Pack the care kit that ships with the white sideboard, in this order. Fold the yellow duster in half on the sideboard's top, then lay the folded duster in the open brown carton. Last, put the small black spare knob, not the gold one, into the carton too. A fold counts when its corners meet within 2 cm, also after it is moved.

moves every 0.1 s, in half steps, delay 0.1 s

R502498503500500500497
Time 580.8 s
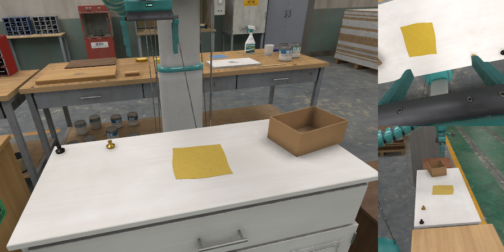C527 R474531419500600500402500478110e450473468

R506502495
R514510485500502500488e520502483
R529524475e533512477
R544540472498502501487e549530473
R556556478498504501500e554536479
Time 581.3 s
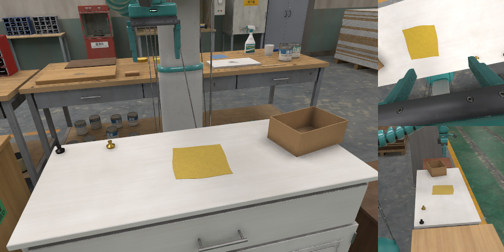C527 R481537413500600501402500480086e457475464

R563570487498506501487e556538485
R566572501498506501500e549538495
R565572516497506500488e544540505
R557572535497506500500
R546568558500506500500
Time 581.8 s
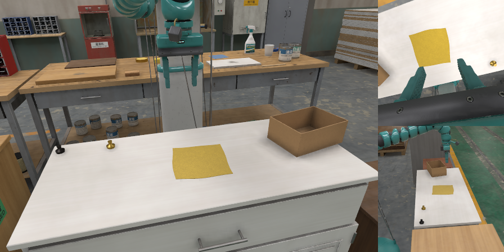C527 R496557417499600500401499485061e469486464

R539560555499506498500
R541558544499506498500
R536548528500504500500
R531534514500502500497
R519518508
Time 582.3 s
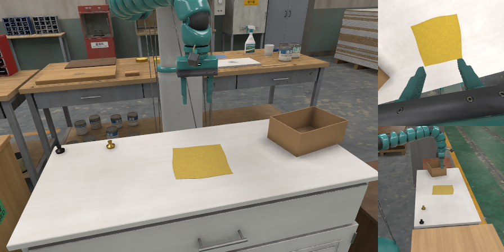C527 R504569424500600500401500489061e473494469

hold
R501500504
hold
hold
hold
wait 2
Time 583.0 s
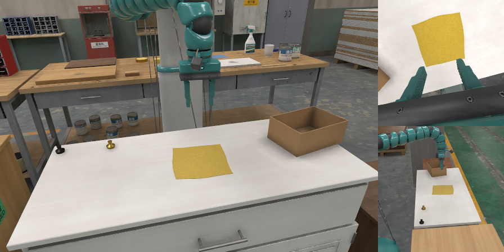C527 R505570425500600500401500489058e473494469

hold
R504496505
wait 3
R501502504
R501512504e500514500
R502526503
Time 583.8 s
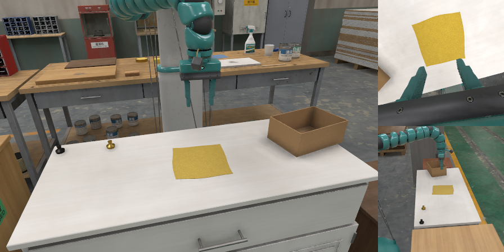C527 R505571425500600500401500489058e473495469

R502540503e503538498
R502544503e502544499
R501548502e499552498
R501544502e499550498
R502540503e502544499
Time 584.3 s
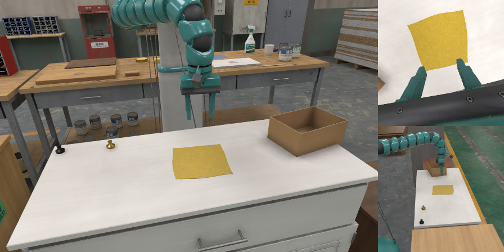C527 R505584425500600500401500489058e474506469

R502540503e502542499
R501544502e500546497
R501540502e499544498
R501538502e499544498
R501540504e502544499
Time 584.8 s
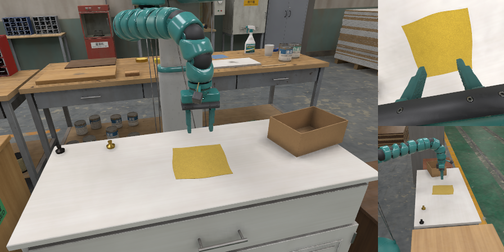C527 R505595425500600500401500489058e474517469

R501546504e502548499
R501542502e499546498
R501530502e499540498
R502516503e500522500
Re500510497
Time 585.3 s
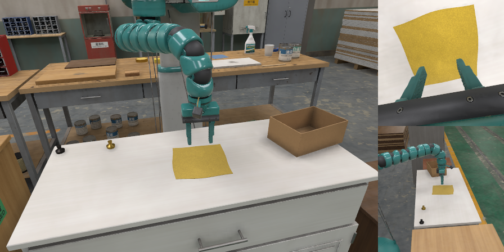C527 R505604425500600500401500489058e473528469

hold
hold
Re502502499
R501498502
R501500502
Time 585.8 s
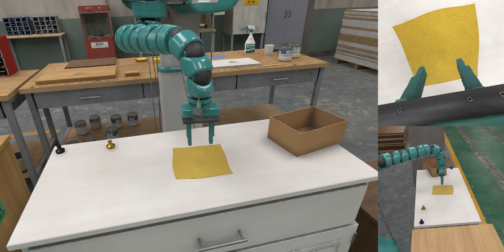C527 R505603425500600500401500489058e473528469

R501510502e496522498
R498524501e498538497
R497536500500502500500
R499540498
R500536500
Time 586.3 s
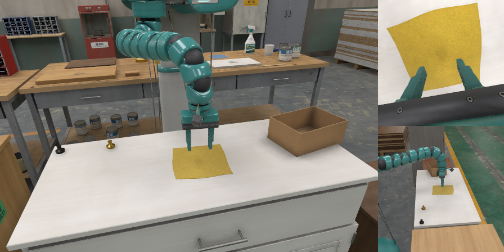C527 R505611425500600501401500490058e474534469

R500530500
R500524500
R501522504
R501512504
hold
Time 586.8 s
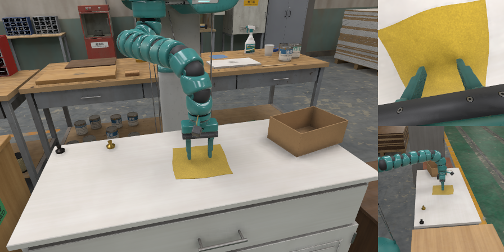C527 R504617425500600500401500490058e474537468

hold
hold
R502500503
R502504503
R501508502
R501510502
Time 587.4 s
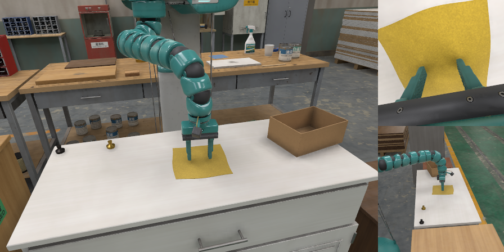C527 R504618424500600500401500490058e474537468

R501510502
R501508502
R501498502
hold
hold
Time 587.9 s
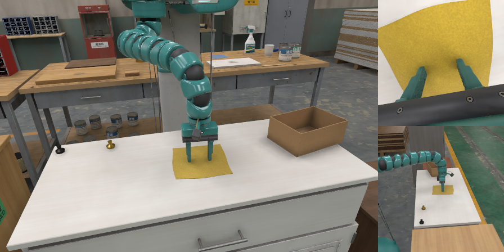C527 R504619424500600500401500490058e474538468

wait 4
R501502502499500498500
R501504502499500498490
R501504502499500498490
R501504502500500500490
hold
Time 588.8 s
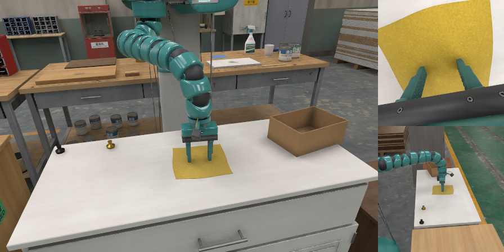C527 R504619424500600500401500490048e474538468

R504504502500498500490
R504504502500500500490
R502504503500500500490
R502504503499500498490
R502504503499500498490
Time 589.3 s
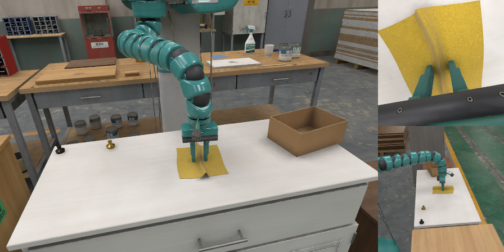C527 R505619424500600500401500489028e474538468

R502504503500500500490
R502504503500500500491
R502504503500500500491
R501504504500500500495
R502504503500500500495
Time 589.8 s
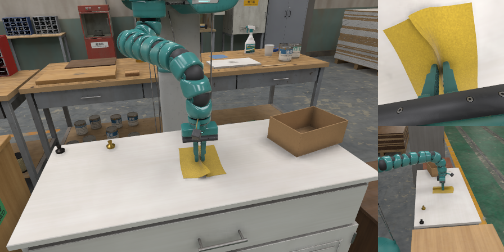C527 R505619424500600499401500490002e474538468

hold
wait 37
R505486504
R509466506
R518442504
R528432507
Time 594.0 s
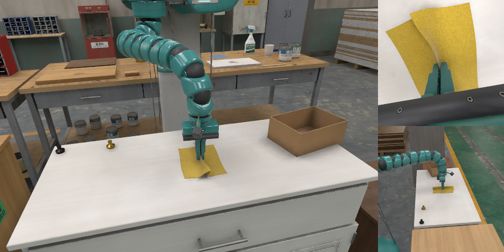C527 R506615424501600499401500489002e475535469

R542436509
R559448508
R571468511
R580488512
R581504511
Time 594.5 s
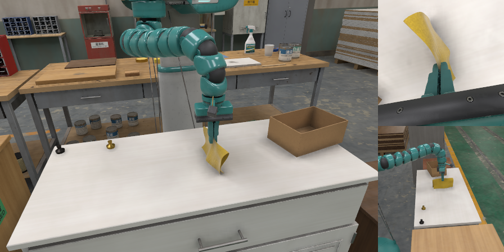C527 R520602426501600499401500490002e486530469

R578518511
R573532510
R567544509
R563550510
R557552509
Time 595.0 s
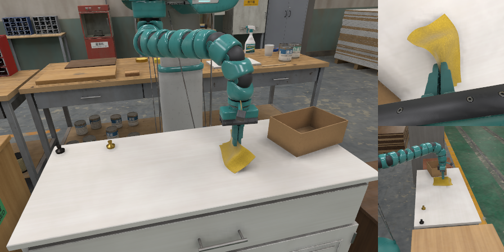C527 R540611428500600500401500490002e504535469

R545542506
R530528503497500500522
R514514502
hold
hold
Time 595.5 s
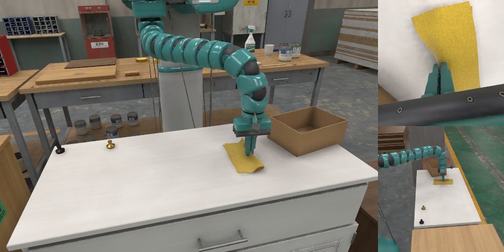C527 R547618429500600499401500490002e512541471

R500498503
hold
hold
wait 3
R498498501
hold
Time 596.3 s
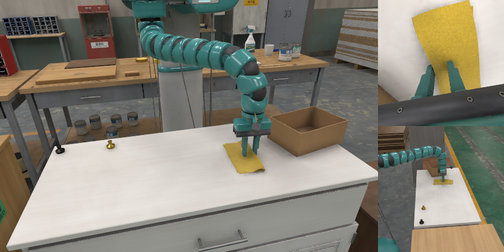C527 R547618429500600499401500489024e512541471

hold
hold
R500498503500498500476
R500500503
R500500503500500500500
hold
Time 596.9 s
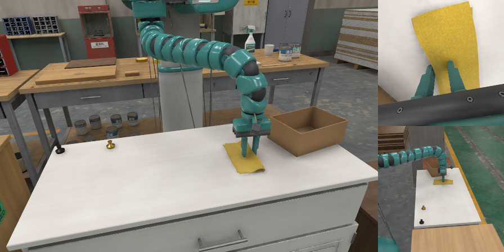C527 R547618429500600499401500489024e512541471

hold
hold
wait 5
R501498504
hold
hold
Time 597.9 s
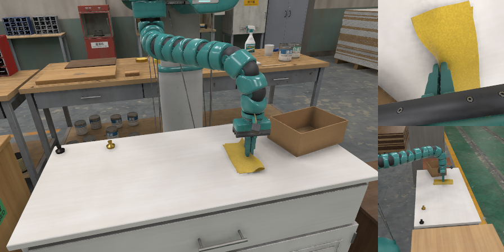C527 R547618429500600499401500489002e512541471

hold
R505480504496500505500
R511458504493500510500
R515432506489500516500
R517414510487500520500
R520402513487500520500
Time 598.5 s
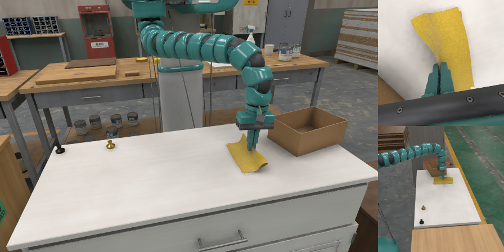C527 R549608429493600494401492489002e519530475

R517404520490502517500
R510412533495510514500
R504428545500518510500
R495456556506526508500
R489478558509532506500
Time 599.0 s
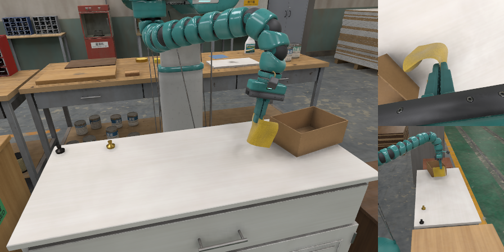C527 R552587436480597490402480499002e525516481

R484494562511536504500e491484504
R484498562511538502500e486482501
R484498562511536502500e478504497
R486498561511536502500e471518495
R487498560511536502500e471518495
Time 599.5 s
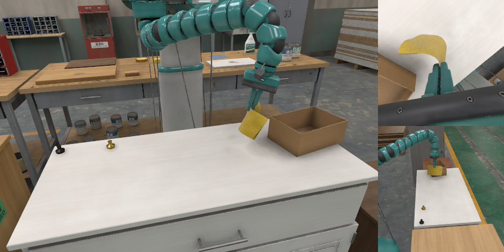C527 R548585451477597504407476527002e520515482

R490500560510538500500e472508496
R500500560510538500500e479502498
R510500560507538500500e490500503
R525502556507538500500
R534502555506536498500
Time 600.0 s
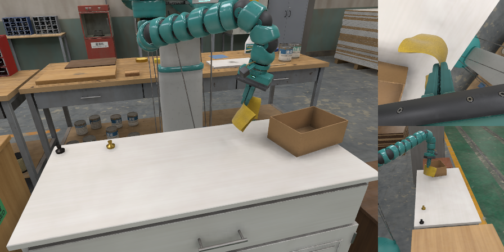C527 R548585466480596518420473554002e516515483

R540502550503536498500e502518506
R543502550502538496500e503518508
R545504549502538496500
R546504548503536498500
R557504545503536498500e521508512
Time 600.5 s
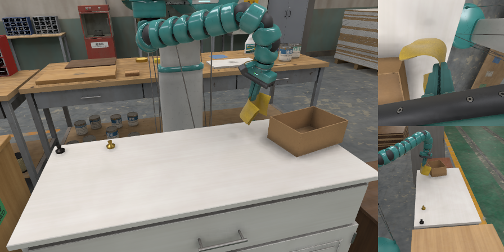C527 R560586479491596527444473578002e518518486

R567504539503538498500e533512510
R580506530502538499500
R590506522502534499500
R583504510500526500500
R569506498500518500500
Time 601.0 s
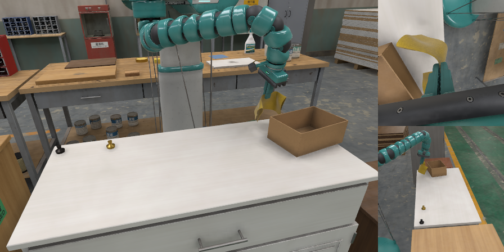C527 R580588486500595531470470591002e532517490

R556506491499512498500
R539504488499508498500
R523504488
R513504490e530504517
R506502498e524494519
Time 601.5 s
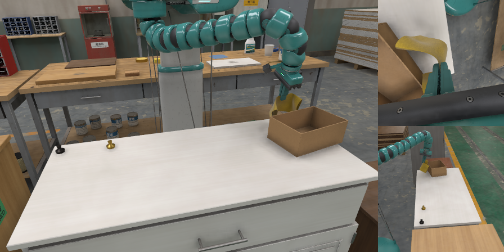C527 R590590483503595531476470592002e543523493

hold
hold
hold
R497498502
hold
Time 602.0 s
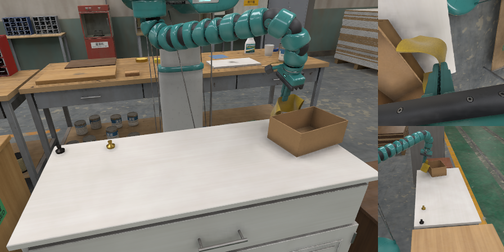C527 R590590483503595531476471592002e544521494

hold
hold
hold
hold
hold
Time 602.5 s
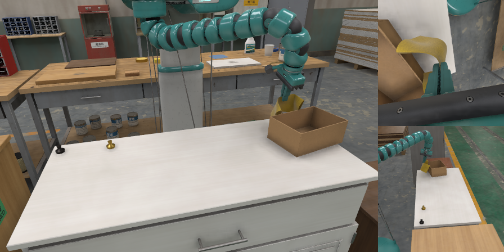C527 R590590483503595531476471592002e544521494

hold
hold
hold
hold
hold
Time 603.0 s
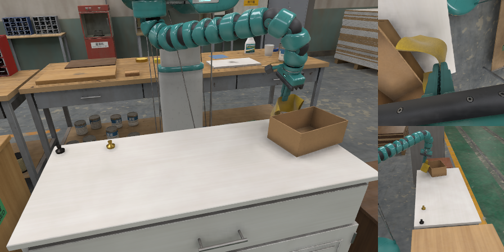C527 R590590483503595531476470592002e544521494

hold
hold
hold
hold
hold
R511502484491500494500e502498503
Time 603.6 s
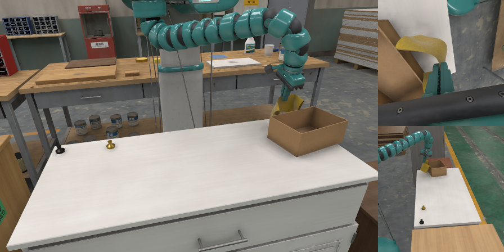C527 R590590483503595531476470592002e544521494

R518504464481502492500e505482506
R523506448473500488500
R527506439468496487500
R529506433465492484500
R528512434467490483500
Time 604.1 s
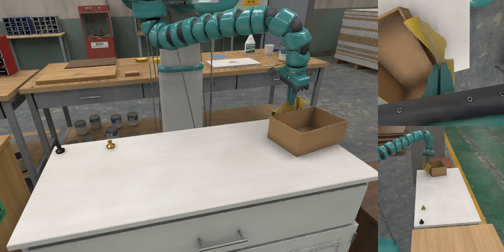C527 R596591471511599512472491596002e545517496

R521530449474490485500
R516550465480488490500
R509564476487488492500
R509564476488490494500
R515550464483496490500
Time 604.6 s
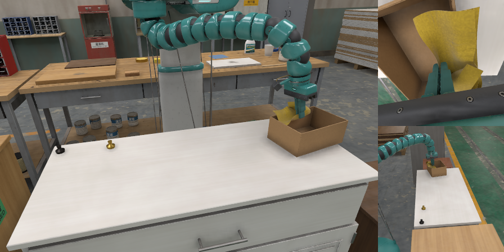C527 R600603460519598497463511592002e545525495

R521536452476500488500
R519518453477502490500
R517504462481502492500
R509496478488500494500
hold
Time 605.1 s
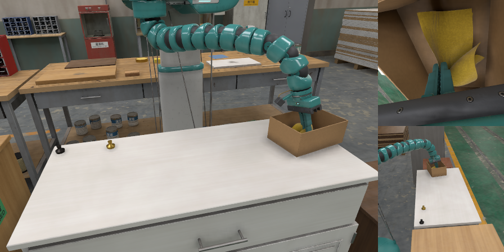C527 R605609450527594481464528589002e545532495

hold
hold
hold
hold
R498482507498506501500
R496464511500512503500
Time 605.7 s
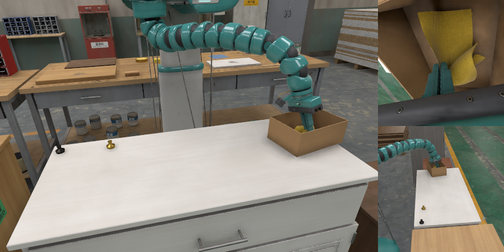C527 R605609449527594480465529589002e545529495

R495442516501518504500
R490434520502524506500
R489426528503526508500
R487428532507528510500
R483430538508530511500e507466520
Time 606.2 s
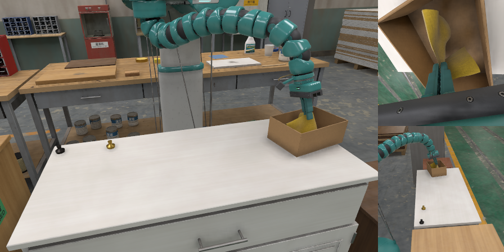C527 R603591455518596477483526595002e548513501

R482434539510530510500e500478510
R479442548513528510500e495496504
R476452558517528512500e496518501
R473464563521524514500e503532500
R471474567524522515500e506528501
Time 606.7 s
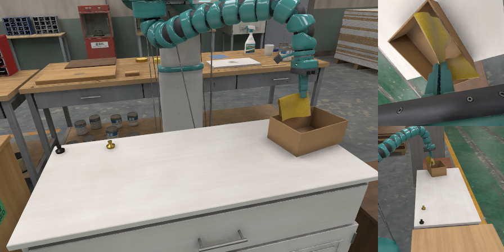C527 R598578466505599484503516599002e548510504

R469488571525518516500e510504507
R471500577528514517500e514486512
R474510585530510517500e515490514
R478520584531508514500e512510506
R489530561520504510500
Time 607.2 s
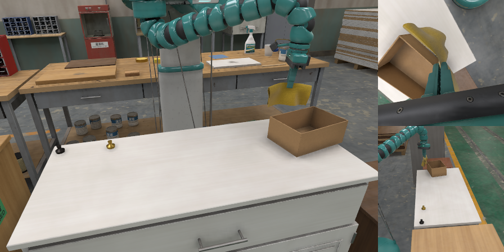C527 R591578487489599510516492598002e550508506

R498538537508502504500
R505538514499502498500
R510528497495502496500e499518498
R508514494495500496500e496520495
hold
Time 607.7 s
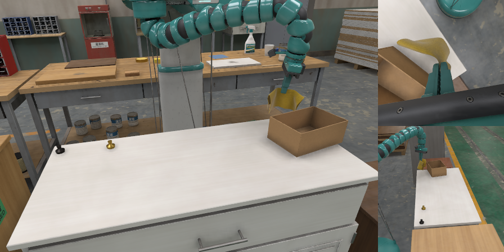C527 R593586490489599511517491598002e551512507

hold
hold
hold
hold
hold
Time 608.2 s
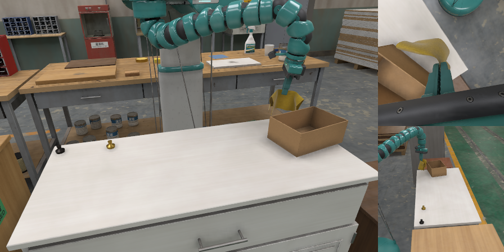C527 R592586490489599511517491598002e551512507

R498498501
hold
hold
hold
hold
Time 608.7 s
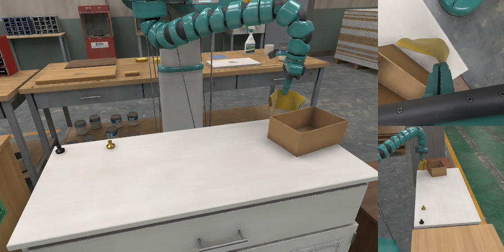C527 R592586490489599511517491598002e551512507

hold
hold
hold
hold
hold
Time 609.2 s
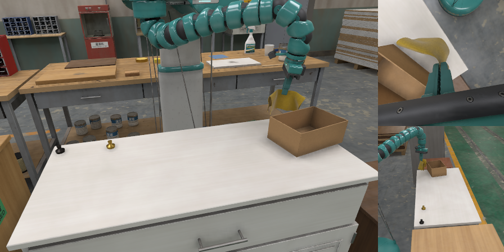C527 R592586490489599511517491598002e551512507

hold
hold
hold
hold
hold
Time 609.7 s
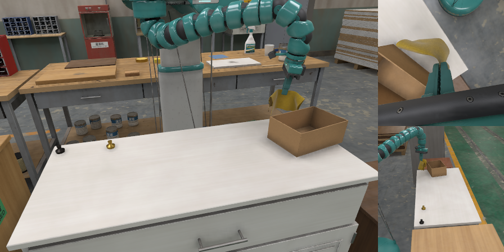C527 R592586490489599511517491598002e551512507

hold
hold
hold
hold
hold
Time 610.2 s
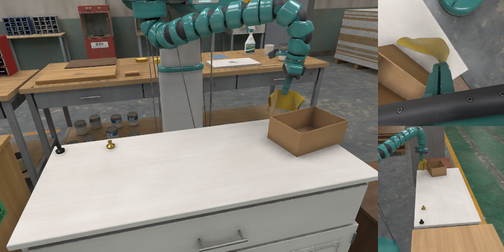C527 R592586490489599511517491598002e551512507

R506502488496500498500
R514506472489500496500
R514508462486500495500
R516504458485500494500
R513504458485500494500
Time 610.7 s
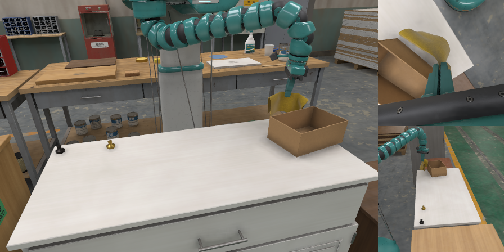C527 R595587482492600503517498599002e552519507

R511504459484498492500
R507502460484494492500
R507502460487490492500
R509502458488484491500
R510502460488478491500
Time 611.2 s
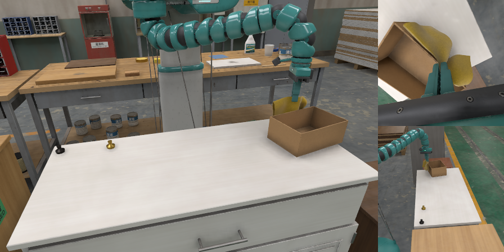C527 R598589472498600492512508599002e551521505

R508504461488474491500e484526482
R508508464490474493500
R505518471492474493500e488536484
R504526479495474494500
R500536487498476497500
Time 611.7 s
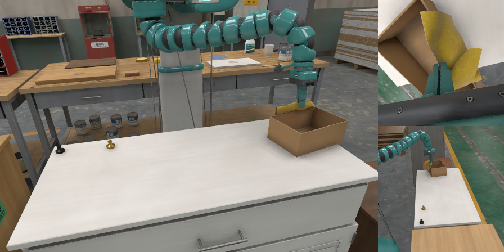C527 R600593462508598484488517598002e547528501

R500536493499480498500
R500536497500482500500
R501536494500482497500
R501534492498482497500
R500534487496484498500e497528492
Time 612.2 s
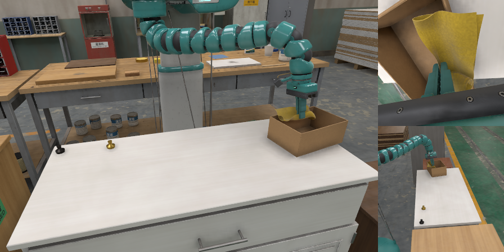C527 R600603460512598486471517594002e545534498

R507530480490488497500
R512526473486490495500
R514518469484492495500
R515510466482494493500
R516502468482496493500
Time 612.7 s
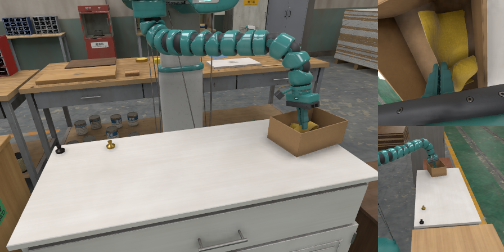C527 R603609453517596476464529589002e546538498

R512498473482498493500
R508496484
hold
hold
hold
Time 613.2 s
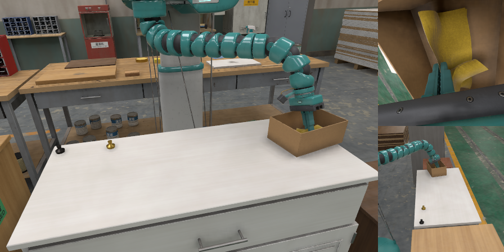C527 R605609448520593469464536586002e546539499

hold
hold
R499506496498498497500
R498516487496498495500
R498522481498500494500
R501520482497500492500
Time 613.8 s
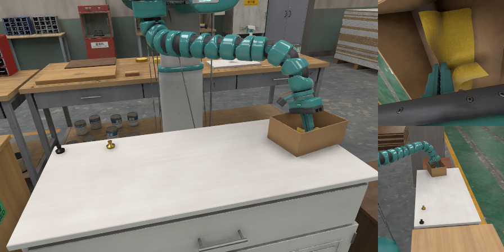C527 R605612445523592468465538586002e545542498

R500518483497500492500
R498516484498498494500
R499508488498500497500
hold
hold
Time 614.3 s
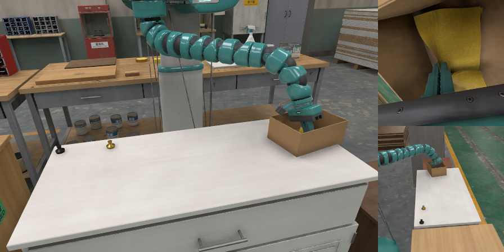C527 R605616443526591467466541585002e545546496

hold
hold
hold
R497498502500500500516
hold
hold
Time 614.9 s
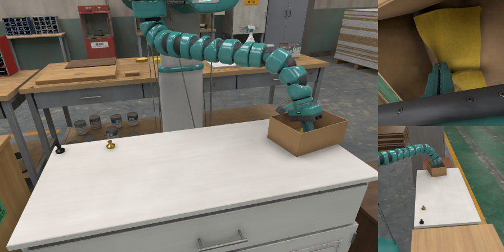C527 R605615442526591467466540585002e544545496

R500498503
hold
hold
hold
R498488501
R500474503
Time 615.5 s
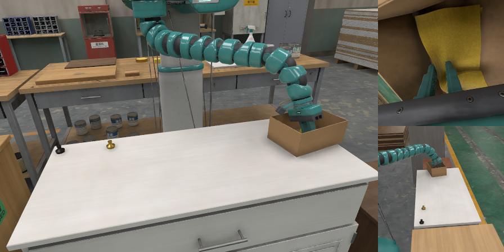C527 R605615442526591467466541585018e544545496

R498462504
R496458508503498500500
R489456516508498501500
R483454528516498501500
R482460529516498501500
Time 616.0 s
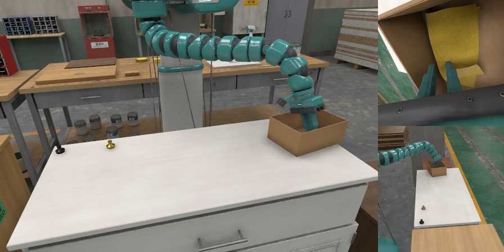C527 R604605444526592470465537586018e541541494

R487468525514498502500
R492484519510498503500
hold
hold
hold
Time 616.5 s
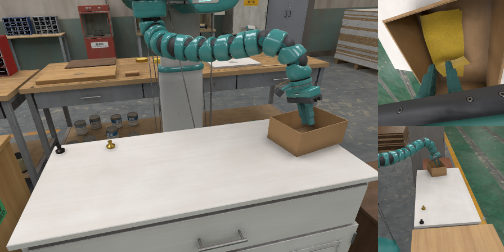C527 R602600448526594479464530588018e539539493

hold
R498498504497488502497
R498500504495474506496
R497500502493468508500
R495500504493466508500
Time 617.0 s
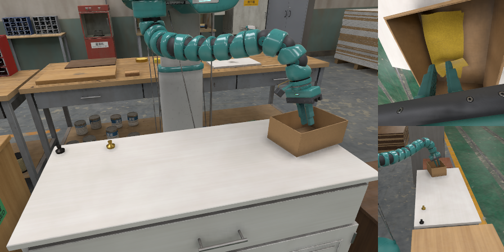C527 R602600449525595479453531583018e539537493

R496502505493466508500
R496500505493466508497
R496498505493466508500
R495500506492466509500
R496500505492466509500
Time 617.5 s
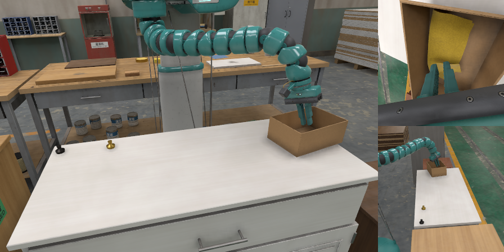C527 R601601449524595481426531559011e539534492

R496500505493466508500
R496498505493466508500
R496498505492466509497
R496498505492466509500
R496500505493466508500
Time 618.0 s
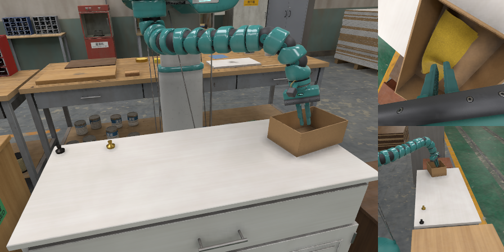C527 R600601450523596482409528531011e539532492

R496500505493466508500
R496500505493466508500
R496500505492466509500
R496502505492466509494
R496502505493466508500
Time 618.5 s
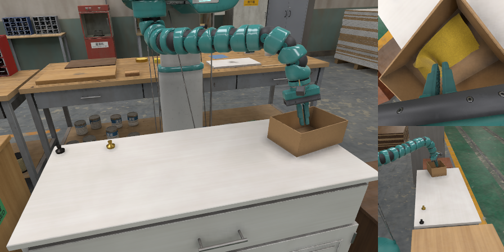C527 R600601451521596482402522500000e539532492

R496504505493468508500
R495512506494468509500
R493522508494466509500
R492534509496466511500
R494536509496468511500
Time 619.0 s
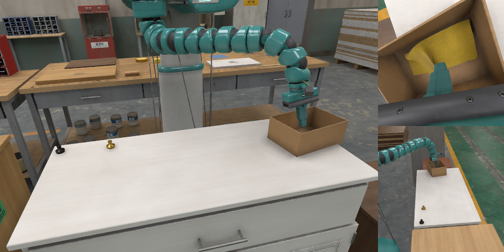C527 R598605452519597484405514472000e540535493

R499536508496478508500
R499534506497490502500
R501534504497496500500
R504532505497500500500
R510520507496500498500
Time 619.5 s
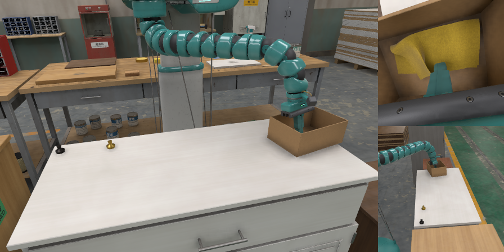C527 R598615453517597484409509459000e543541495

R513506508
R514496509498500497500
R514492509496500495500
R516490508498500494500
R516490508499500496500
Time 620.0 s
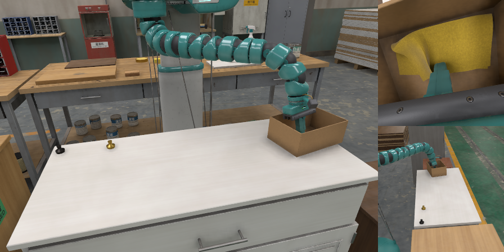C527 R602616454520596481409511459000e544543496

R517494510499500496500
R518494507498500494500
R516498508500500493500
R515498506500500493500
R509500506
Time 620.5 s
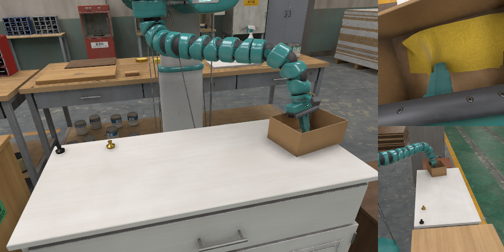C527 R607615456525595481410515459000e544544498

hold
hold
hold
hold
R500486503
R501472504
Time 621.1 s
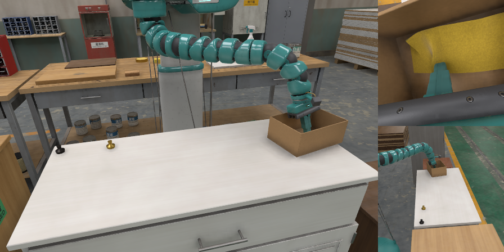C527 R608615457526595481410516459000e545544498

R503462508
R506458511
R508456514
R508458514499500498500e500474503
R505466514e500482503
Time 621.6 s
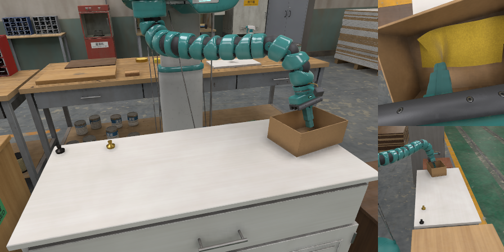C527 R610605459526595480410516459000e545539499

R504474512e502486503
R502486506
R500494503
hold
hold
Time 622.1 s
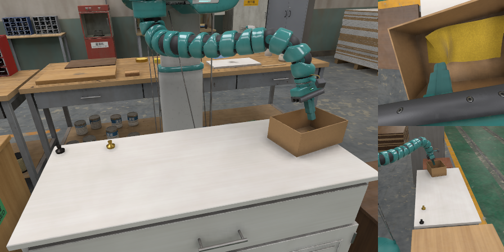C527 R610601460526594480410516459000e545537500

hold
R496506491488504504520
R492512479476506508540
R489518476470508510540
R489522476472508509540
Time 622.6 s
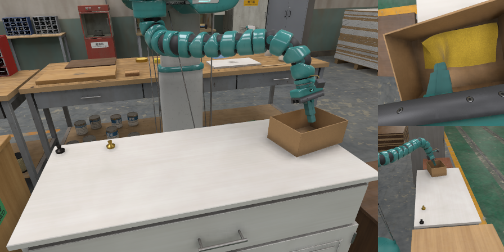C527 R609604455520591464408505461006e546538503

R492530483479506506540
R496536495490502503528
R498536501
R498534501
R498528501
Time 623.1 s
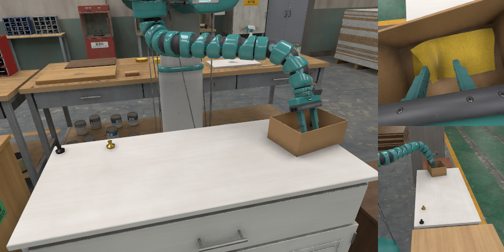C527 R608612454517589458407500463045e548543506

R498522501
R498510501
hold
hold
hold
hold
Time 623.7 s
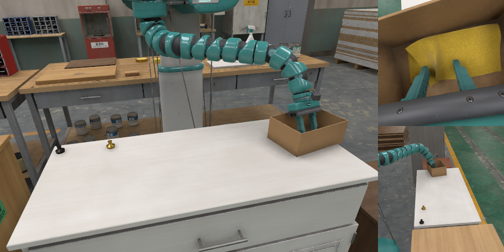C527 R608616454518589458407501462045e549546506

R498502501
R498506501
R500508503
R500508503
R498508504
R498498501
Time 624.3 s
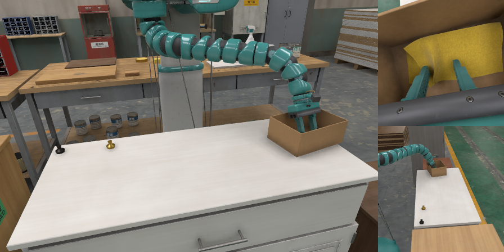C527 R608617453518589458407500462045e549547506

hold
hold
hold
hold
hold
R498500504
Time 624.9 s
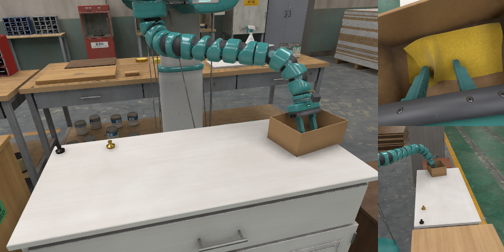C527 R608617453518589458407500462045e549547506

R498502504500500500505
hold
R500502503
hold
hold
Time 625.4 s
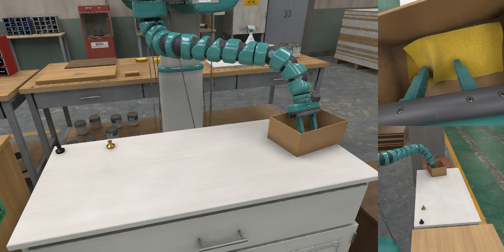C527 R608617454518589458407500462050e549547506

hold
R498502501500500500506
R500502503
R502502503500502500506
R504502505
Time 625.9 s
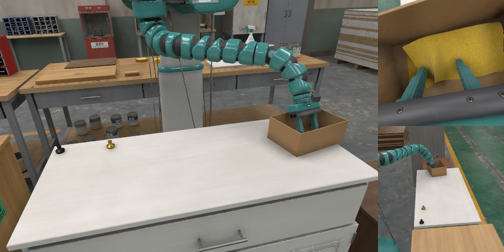C527 R609617454517589458407500463062e549547507

R504502505500500500505
R506502505
R506502505500500500505
R508502507
R505502506500500500506
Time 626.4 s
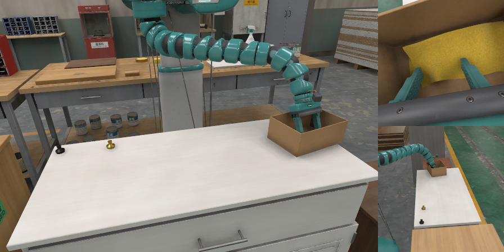C527 R610617454517589457407500463071e551547508

R508502507
R506502505
R506502505
R505502506
hold
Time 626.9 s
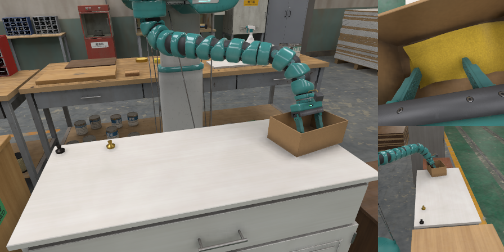C527 R611617455517589457407500463077e553547509

hold
R501488504
R501470504
R498452501
R498442504e493458490
R498432504e493444490
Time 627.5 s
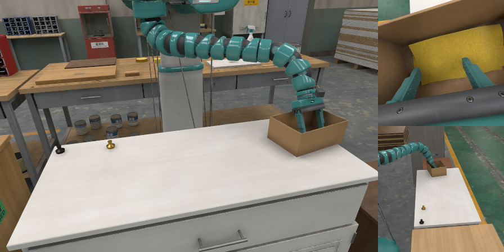C527 R612611455517589457407500463077e552542508

R498428504e495446494
R498442504e496460498
R497460502e498472497
R498480504e499492498
Re502496499
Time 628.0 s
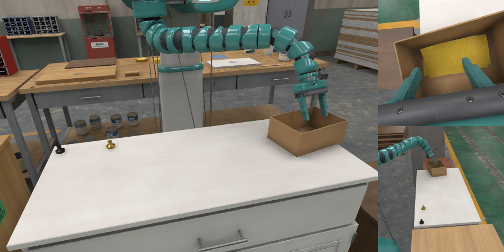C527 R612596456517589457407500463077e551532508

hold
hold
hold
hold
hold
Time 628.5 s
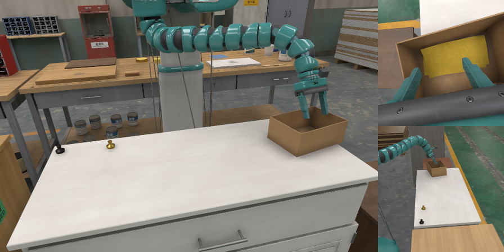C527 R612596456517589458407500463077e551532508

R500496503
hold
hold
hold
R490490507509498498493
R484480515519496496484
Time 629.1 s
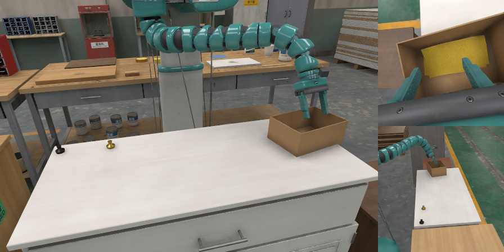C527 R611596456517590459407501462077e550532507

R478472517525494493500
R476474518525494493487
R480476517524494495500
R482482516520494497500
R490488510513496498500
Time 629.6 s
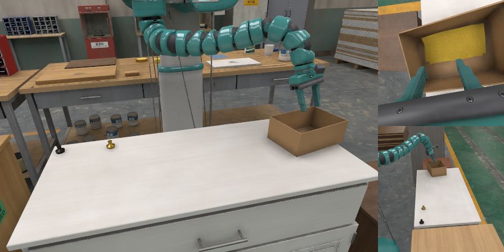C527 R606589460524595479410514459056e542532499

hold
hold
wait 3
R498500501
hold
R498500504
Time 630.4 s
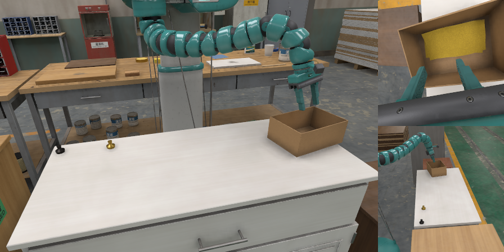C527 R606589460524595482410515459056e541532499

R498500504
hold
hold
R487498490500498500500
R469498476498496501500
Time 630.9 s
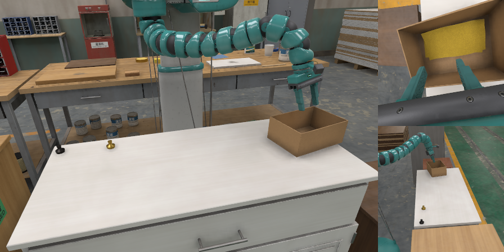C527 R605589460524595482410515458056e541533498

R447498457497494500500
R433496445497490500500
R422498436498490501500
R422496434498488501500e436498445
R418498432500488503500e431482442
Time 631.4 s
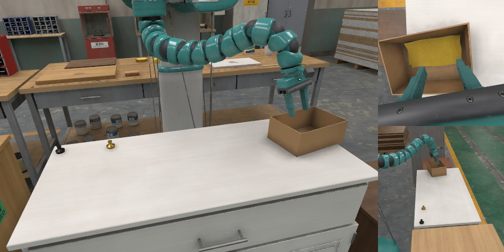C527 R588589445526595482414514451056e528538489

R414498430500490503500e433486441
R418496434498490501500e438498454
R416498438498488501500e437502453
R412496444498488501500e425484454
R407498447498490501500e422488456
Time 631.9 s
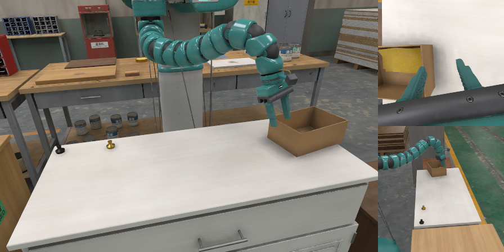C527 R563588426526595484420512441056e510536476

R404498452498490501500e418486462
R404500460498488501500e416488466
R398500462498488501500e415494471
R401500465500488503500e427504473
R401498462500488503500e427494470
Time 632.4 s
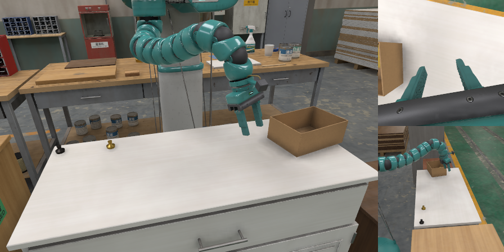C527 R540589416527595485426510434056e488535469

R402496464498490501500e421480475
R397496467498490501500e420486478
R396500476498488501500e422500484
R398498482498488501500e419486489
R398498487498488501500e420486493
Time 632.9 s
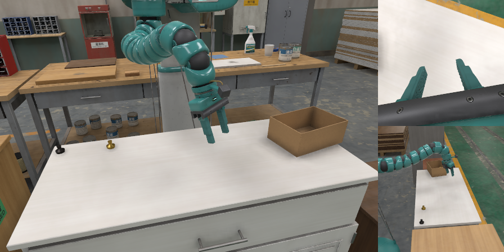C527 R513589408527595487433509426056e467532464

R392500494498488501500
R395504497498490501500
R394500495498490501500
R395498497498488501500
R393502501500488503500e416476501
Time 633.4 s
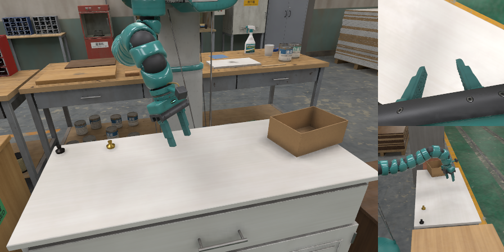C527 R482589406528595488442507419056e448535465

R394502502498488501500
R390498510500490503500e416466511
R396500516498490501500
R394500522498488501500
R399500526497488500500
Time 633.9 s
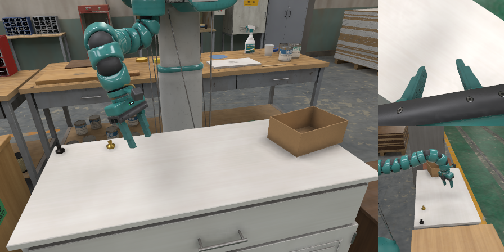C527 R457590408528595489450505414056e426531469

R397502530498488501500
R397502533500488503500
R396500531498488501500
R397500533498490501500
R401502538500490500500
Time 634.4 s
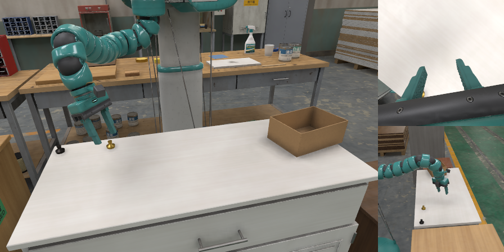C527 R426590416529595490459503409056e409535477

R404502542498488501500
R405502550500488503500
R407502556500488503500
R409502559498488501500
R410502560498488501500
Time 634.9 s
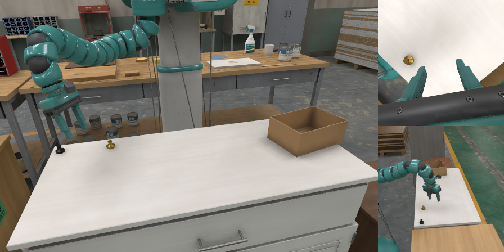C527 R401591429528595492470501405056e394538487

R414502562500488500500
R413504561500488500500
R416510558498490501500
R427522553498490501500
R454542535
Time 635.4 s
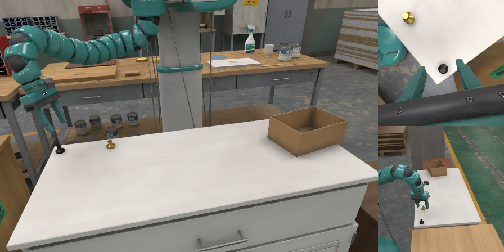C527 R381594443529596493478500402056e380539498

R480560517500496500500
R499556506
R504538505
R502518503
hold
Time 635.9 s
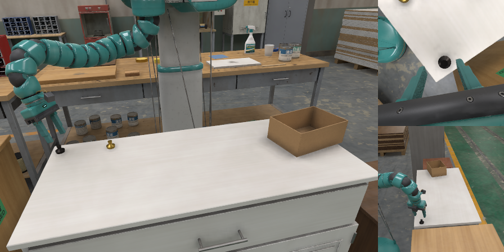C527 R379606445529595494480500402056e379545500

Re476428505
Re475414504
hold
hold
hold
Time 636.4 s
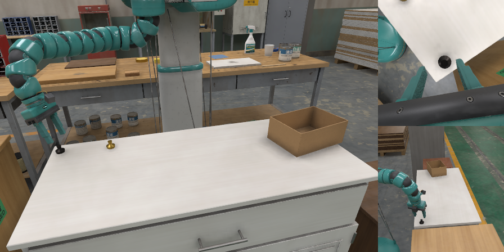C527 R379606445529595494480500402056e376534501

hold
hold
hold
R504496502
hold
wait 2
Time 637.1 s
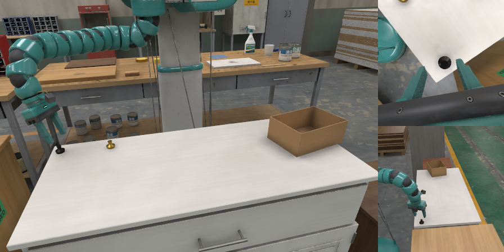C527 R379606444529596494480500402056e377534501

R500510500
R500526497
R502536496
R505536496
R502530499
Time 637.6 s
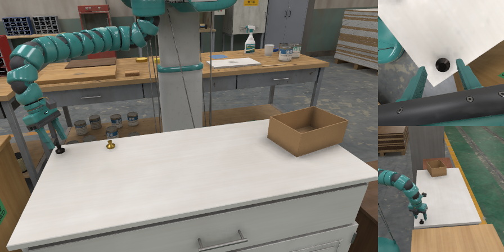C527 R379613443529595494480500402056e377537499

R503524500
R502520503
R504518502
hold
R502502503
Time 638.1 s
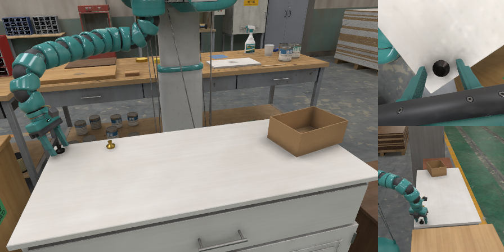C527 R380619443529595494480500402056e377540497

hold
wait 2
R501496502500500500495
hold
hold
R502498503498500501495
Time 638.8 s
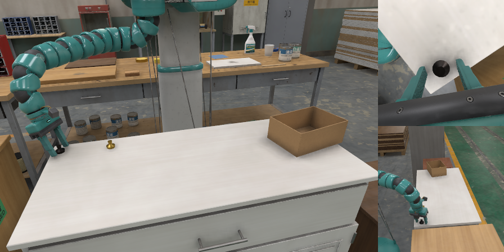C527 R379618443529595494480500402051e377540498

hold
R502498503500500500495
hold
R501498502500500500495
hold
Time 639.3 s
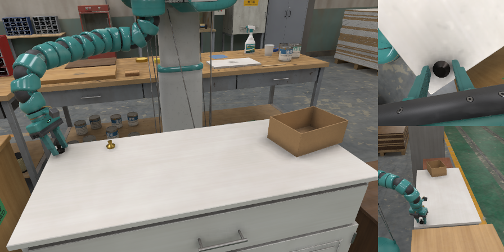C527 R380619443529596494480500402037e377540498

R501496502500500500495
hold
R502498503500500500495
hold
hold
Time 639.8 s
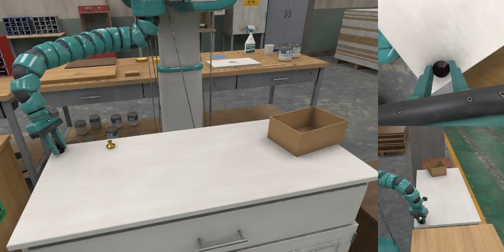C527 R380619443529596494480500402031e377540498

hold
R501498502500500500495
hold
hold
R500478503
R497456502
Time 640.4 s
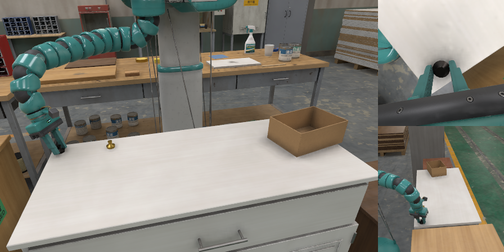C527 R379616443529596494480500402030e377539498

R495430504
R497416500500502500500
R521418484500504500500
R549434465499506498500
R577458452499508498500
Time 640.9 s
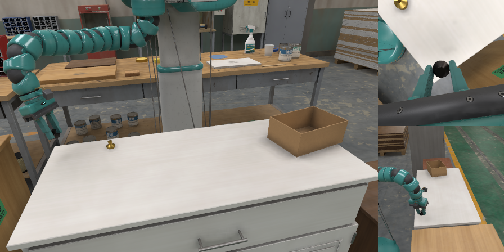C527 R383599439529596493478500403030e379531497

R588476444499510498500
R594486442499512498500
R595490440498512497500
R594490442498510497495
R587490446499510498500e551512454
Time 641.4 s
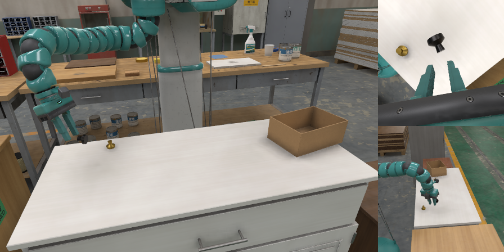C527 R407596424530595490468500405026e393529486

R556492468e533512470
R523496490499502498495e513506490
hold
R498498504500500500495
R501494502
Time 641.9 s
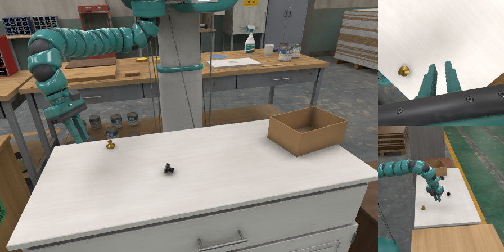C527 R413595420530595489466500406012e397530482

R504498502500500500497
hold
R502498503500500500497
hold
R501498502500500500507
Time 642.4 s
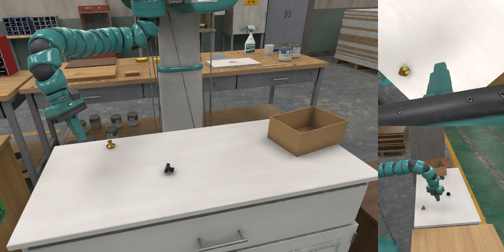C527 R414595420530595489466500406000e397530482

R511498502500498500500
R527498499500496500515
R551500494499492498500
R571502491498488497512
R590502490498486497500
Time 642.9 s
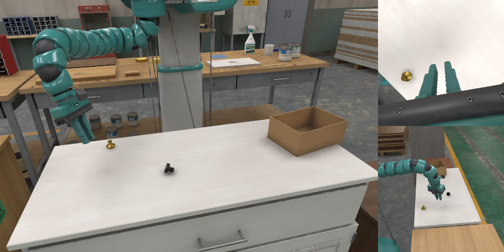C527 R425596418532594491472500404027e402531480

R597502489499486498512
R600502487500484497500
R600504487499484496512
R600504487499484496500
R602506488498484497505
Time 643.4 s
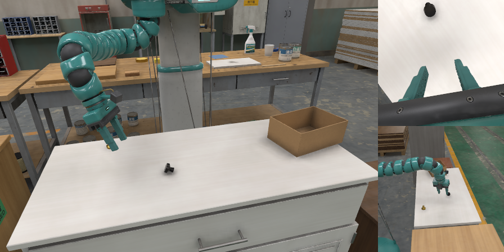C527 R449597414536593495485501401051e417533472

R602510488499488498500
R599518488499492498500
R592526488499494498500
R581530491
R562526493
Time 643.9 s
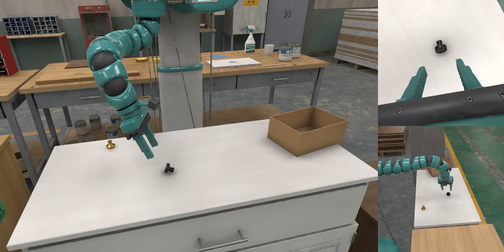C527 R473603410537593497492500400056e434536465

R543518497
R523510500
R510504503
R504500502
hold
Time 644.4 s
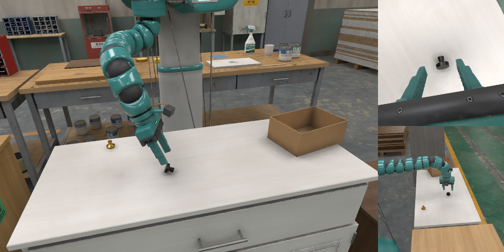C527 R479606410537593497492500400056e438538464

hold
R502512503500496500500
R502526503500494500500e506508491
R502536503500494500500
R500534500498494501500
R502530503
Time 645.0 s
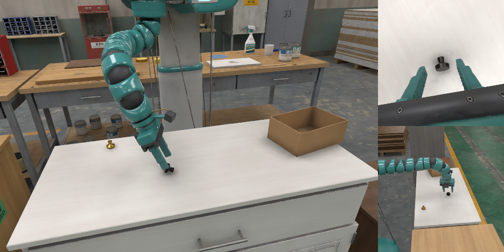C527 R479613409538593499497500400056e439541463

R502524503500498500500
R502520503
R504516502
R502508503
hold
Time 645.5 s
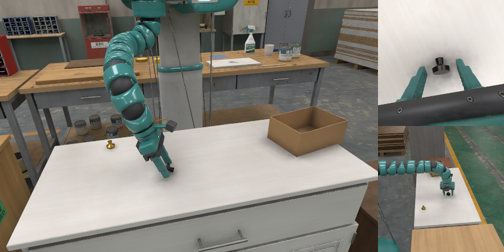C527 R480618410538593499498500400056e440544462

hold
R500498500
hold
hold
R502498503500500500495
hold
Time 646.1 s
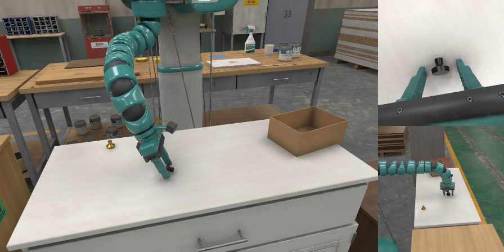C527 R480618410538593499497500400056e440544462

hold
hold
R500496503498500501495
hold
R501498502500500500495
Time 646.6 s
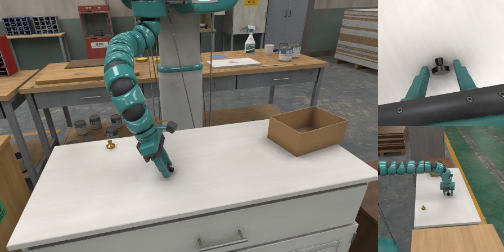C527 R480618410537593499498500400046e440544462

hold
R502498503500500500495
hold
R501496504500500500495
R500498503
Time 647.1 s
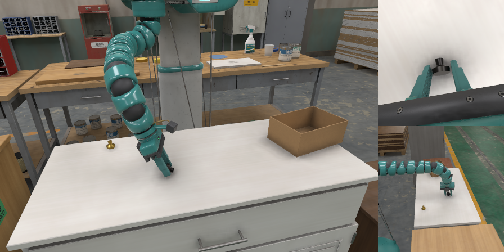C527 R480618410538593499497500400032e440544462

R501498502500500500495
R501498502
R501498502500500500495
hold
hold
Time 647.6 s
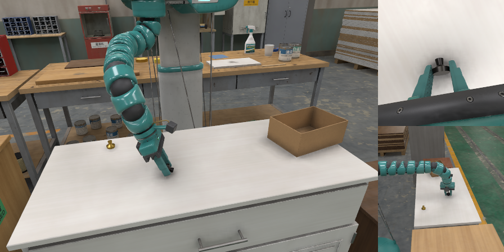C527 R479618409538593499497500400030e440544462

R500480503
R495460504
R492434503
R497420502500502500500
R523418500499506498500e507452502
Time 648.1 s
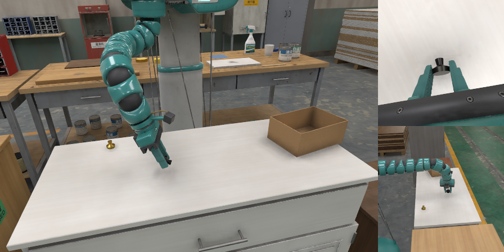C527 R478606409537593499497500400030e438538463

R551432501499510498500
R581454501500516500500
R600474500502520499500
R609484498500520497500
R608486496498520497500
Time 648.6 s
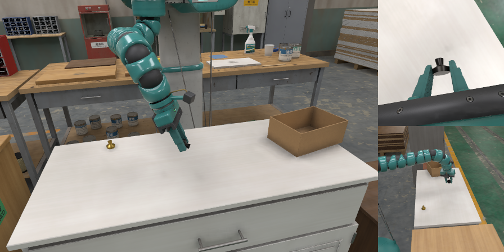C527 R501596409538592493481501402030e451529463

R607484499499520498500
R606482498499522498500
R606486500499522498500
R605488503497520500500
R604486509496522498500
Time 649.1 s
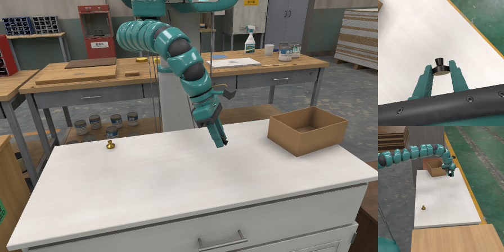C527 R529592408537592485463500407030e473523463

R603486520499522498500
R602488528499522498500
R599490535497522500500
R599490538497524500500e558566527
R600490540499522498500
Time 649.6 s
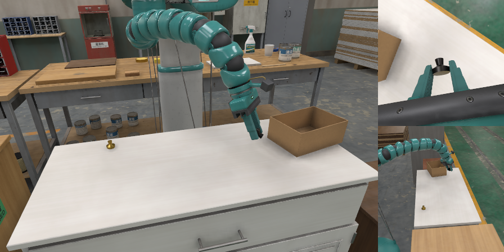C527 R554591416534592478447500415030e494519470

R602486536498528497500
R602488538498528497500
R595492543499524498500
R591492551497522500500
R584496562497524500500
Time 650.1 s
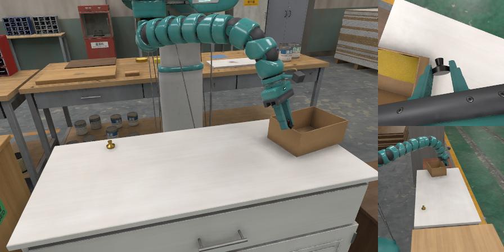C527 R580589427530590469429500430030e516519480

R579496571497524500500
R572496576499524498500
R571496577499524498500
R569500578497524500500
R570500580497522500500
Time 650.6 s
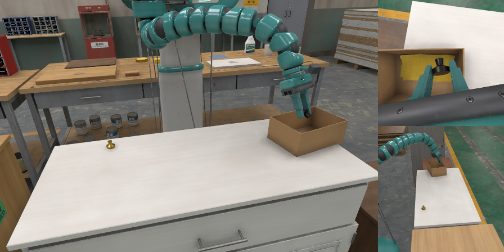C527 R597588444524590463416500445030e536516497

R569500578499522498500
R563506573499522498500
R547526549497518500500
R529542525497510500500
R510550507e508606501
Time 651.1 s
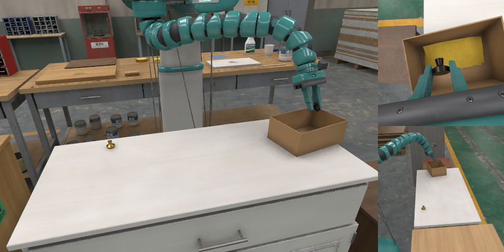C527 R611595459518589458408499460030e550524509

R504532499
R496524498
R497508500500500500500
hold
hold
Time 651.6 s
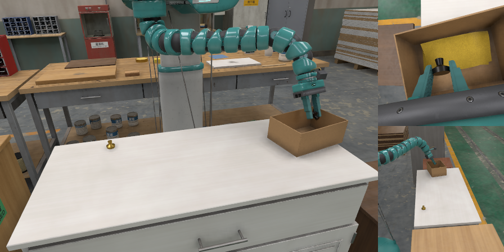C527 R612599459518589458408500460030e550535509

hold
hold
hold
R497498500
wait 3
R498514501
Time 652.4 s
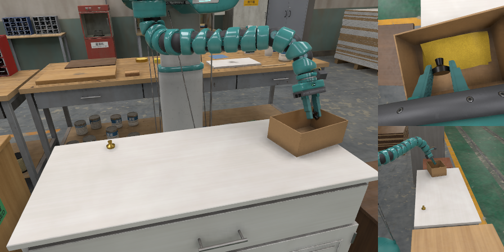C527 R611599458518589458408500460030e549535508

R499530498
R502546496
R503552498
R500548497
R499534498
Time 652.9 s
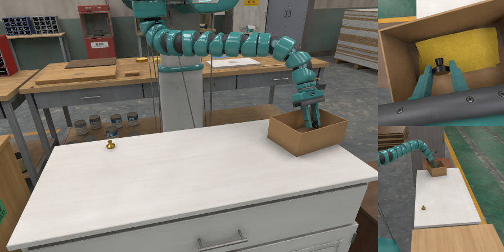C527 R612611457518589458408500460030e552542509

R499524498
R501520502
R500518500
R499514498
R498508501
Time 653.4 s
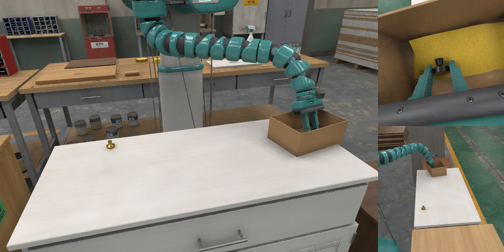C527 R612616456518589458408500460030e553546509

hold
hold
hold
R498498501500500500516
hold
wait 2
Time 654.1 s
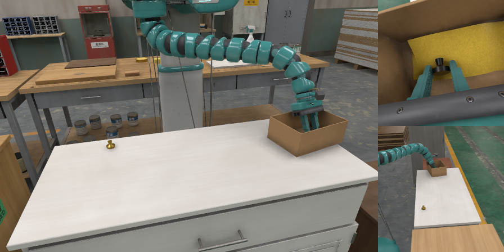C527 R612616456518589458408500460046e553546509

R498488504
R496470505
R495444506
R494420512e484446492
R489404516507500500504
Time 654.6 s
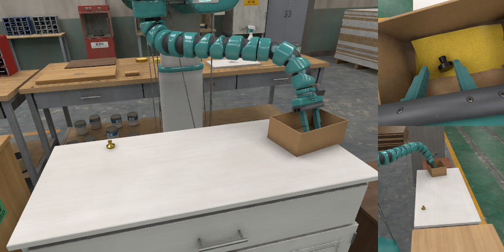C527 R612606457518589458408500460046e550539508

R478400521517500500500
R471406525524498499510
R465422527533496500500
R468438524533496500504
R477454520527498499500
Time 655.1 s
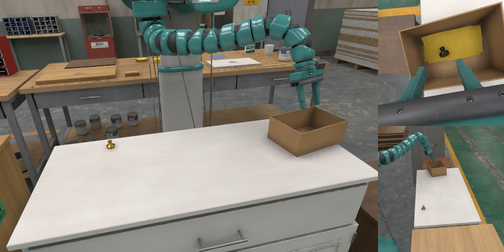C527 R605584463519596478409509459060e543528501

R484472515518498501500
hold
hold
hold
hold
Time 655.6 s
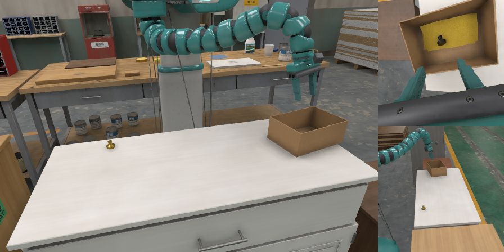C527 R603581464519597486410512459060e542525499

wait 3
R501500504
hold
R500500503
hold
hold
R484492499501498502500
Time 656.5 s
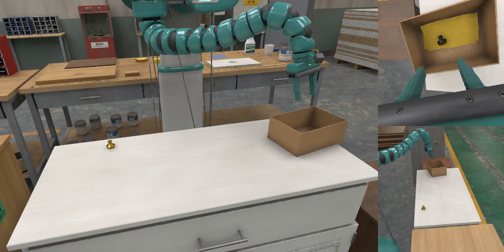C527 R603581465519597486409512459060e542526499

R468486494502496506500
R448476487504494509500
R434470482506494511500
R426470481507492512500
R430474483507492512500
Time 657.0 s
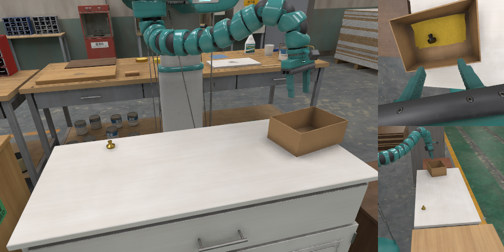C527 R591576462513599490411508456060e536524494

R448478487504494509500
R465486494503496508500
R482494499
Re477432490
R498498501
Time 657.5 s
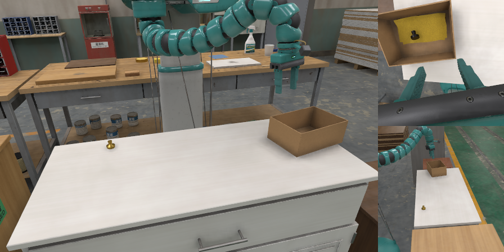C527 R581572459508599493412504452060e531522491

Re484438492
Re482440493
Re482442493
hold
hold
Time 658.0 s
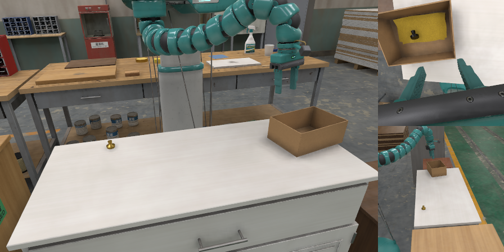C527 R582572459508599493412503452060e529515490

hold
hold
hold
hold
hold
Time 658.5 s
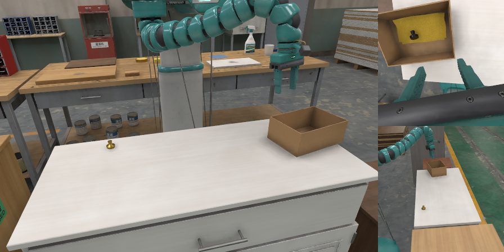C527 R581572459508600494412504452060e529514490

hold
hold
hold
hold
hold
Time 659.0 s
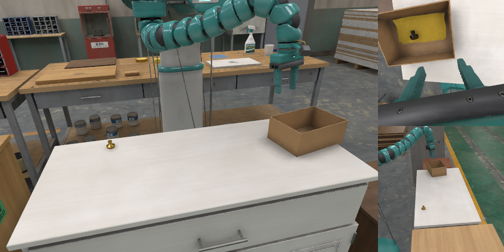C527 R581572459508600494412504452060e529514490

done
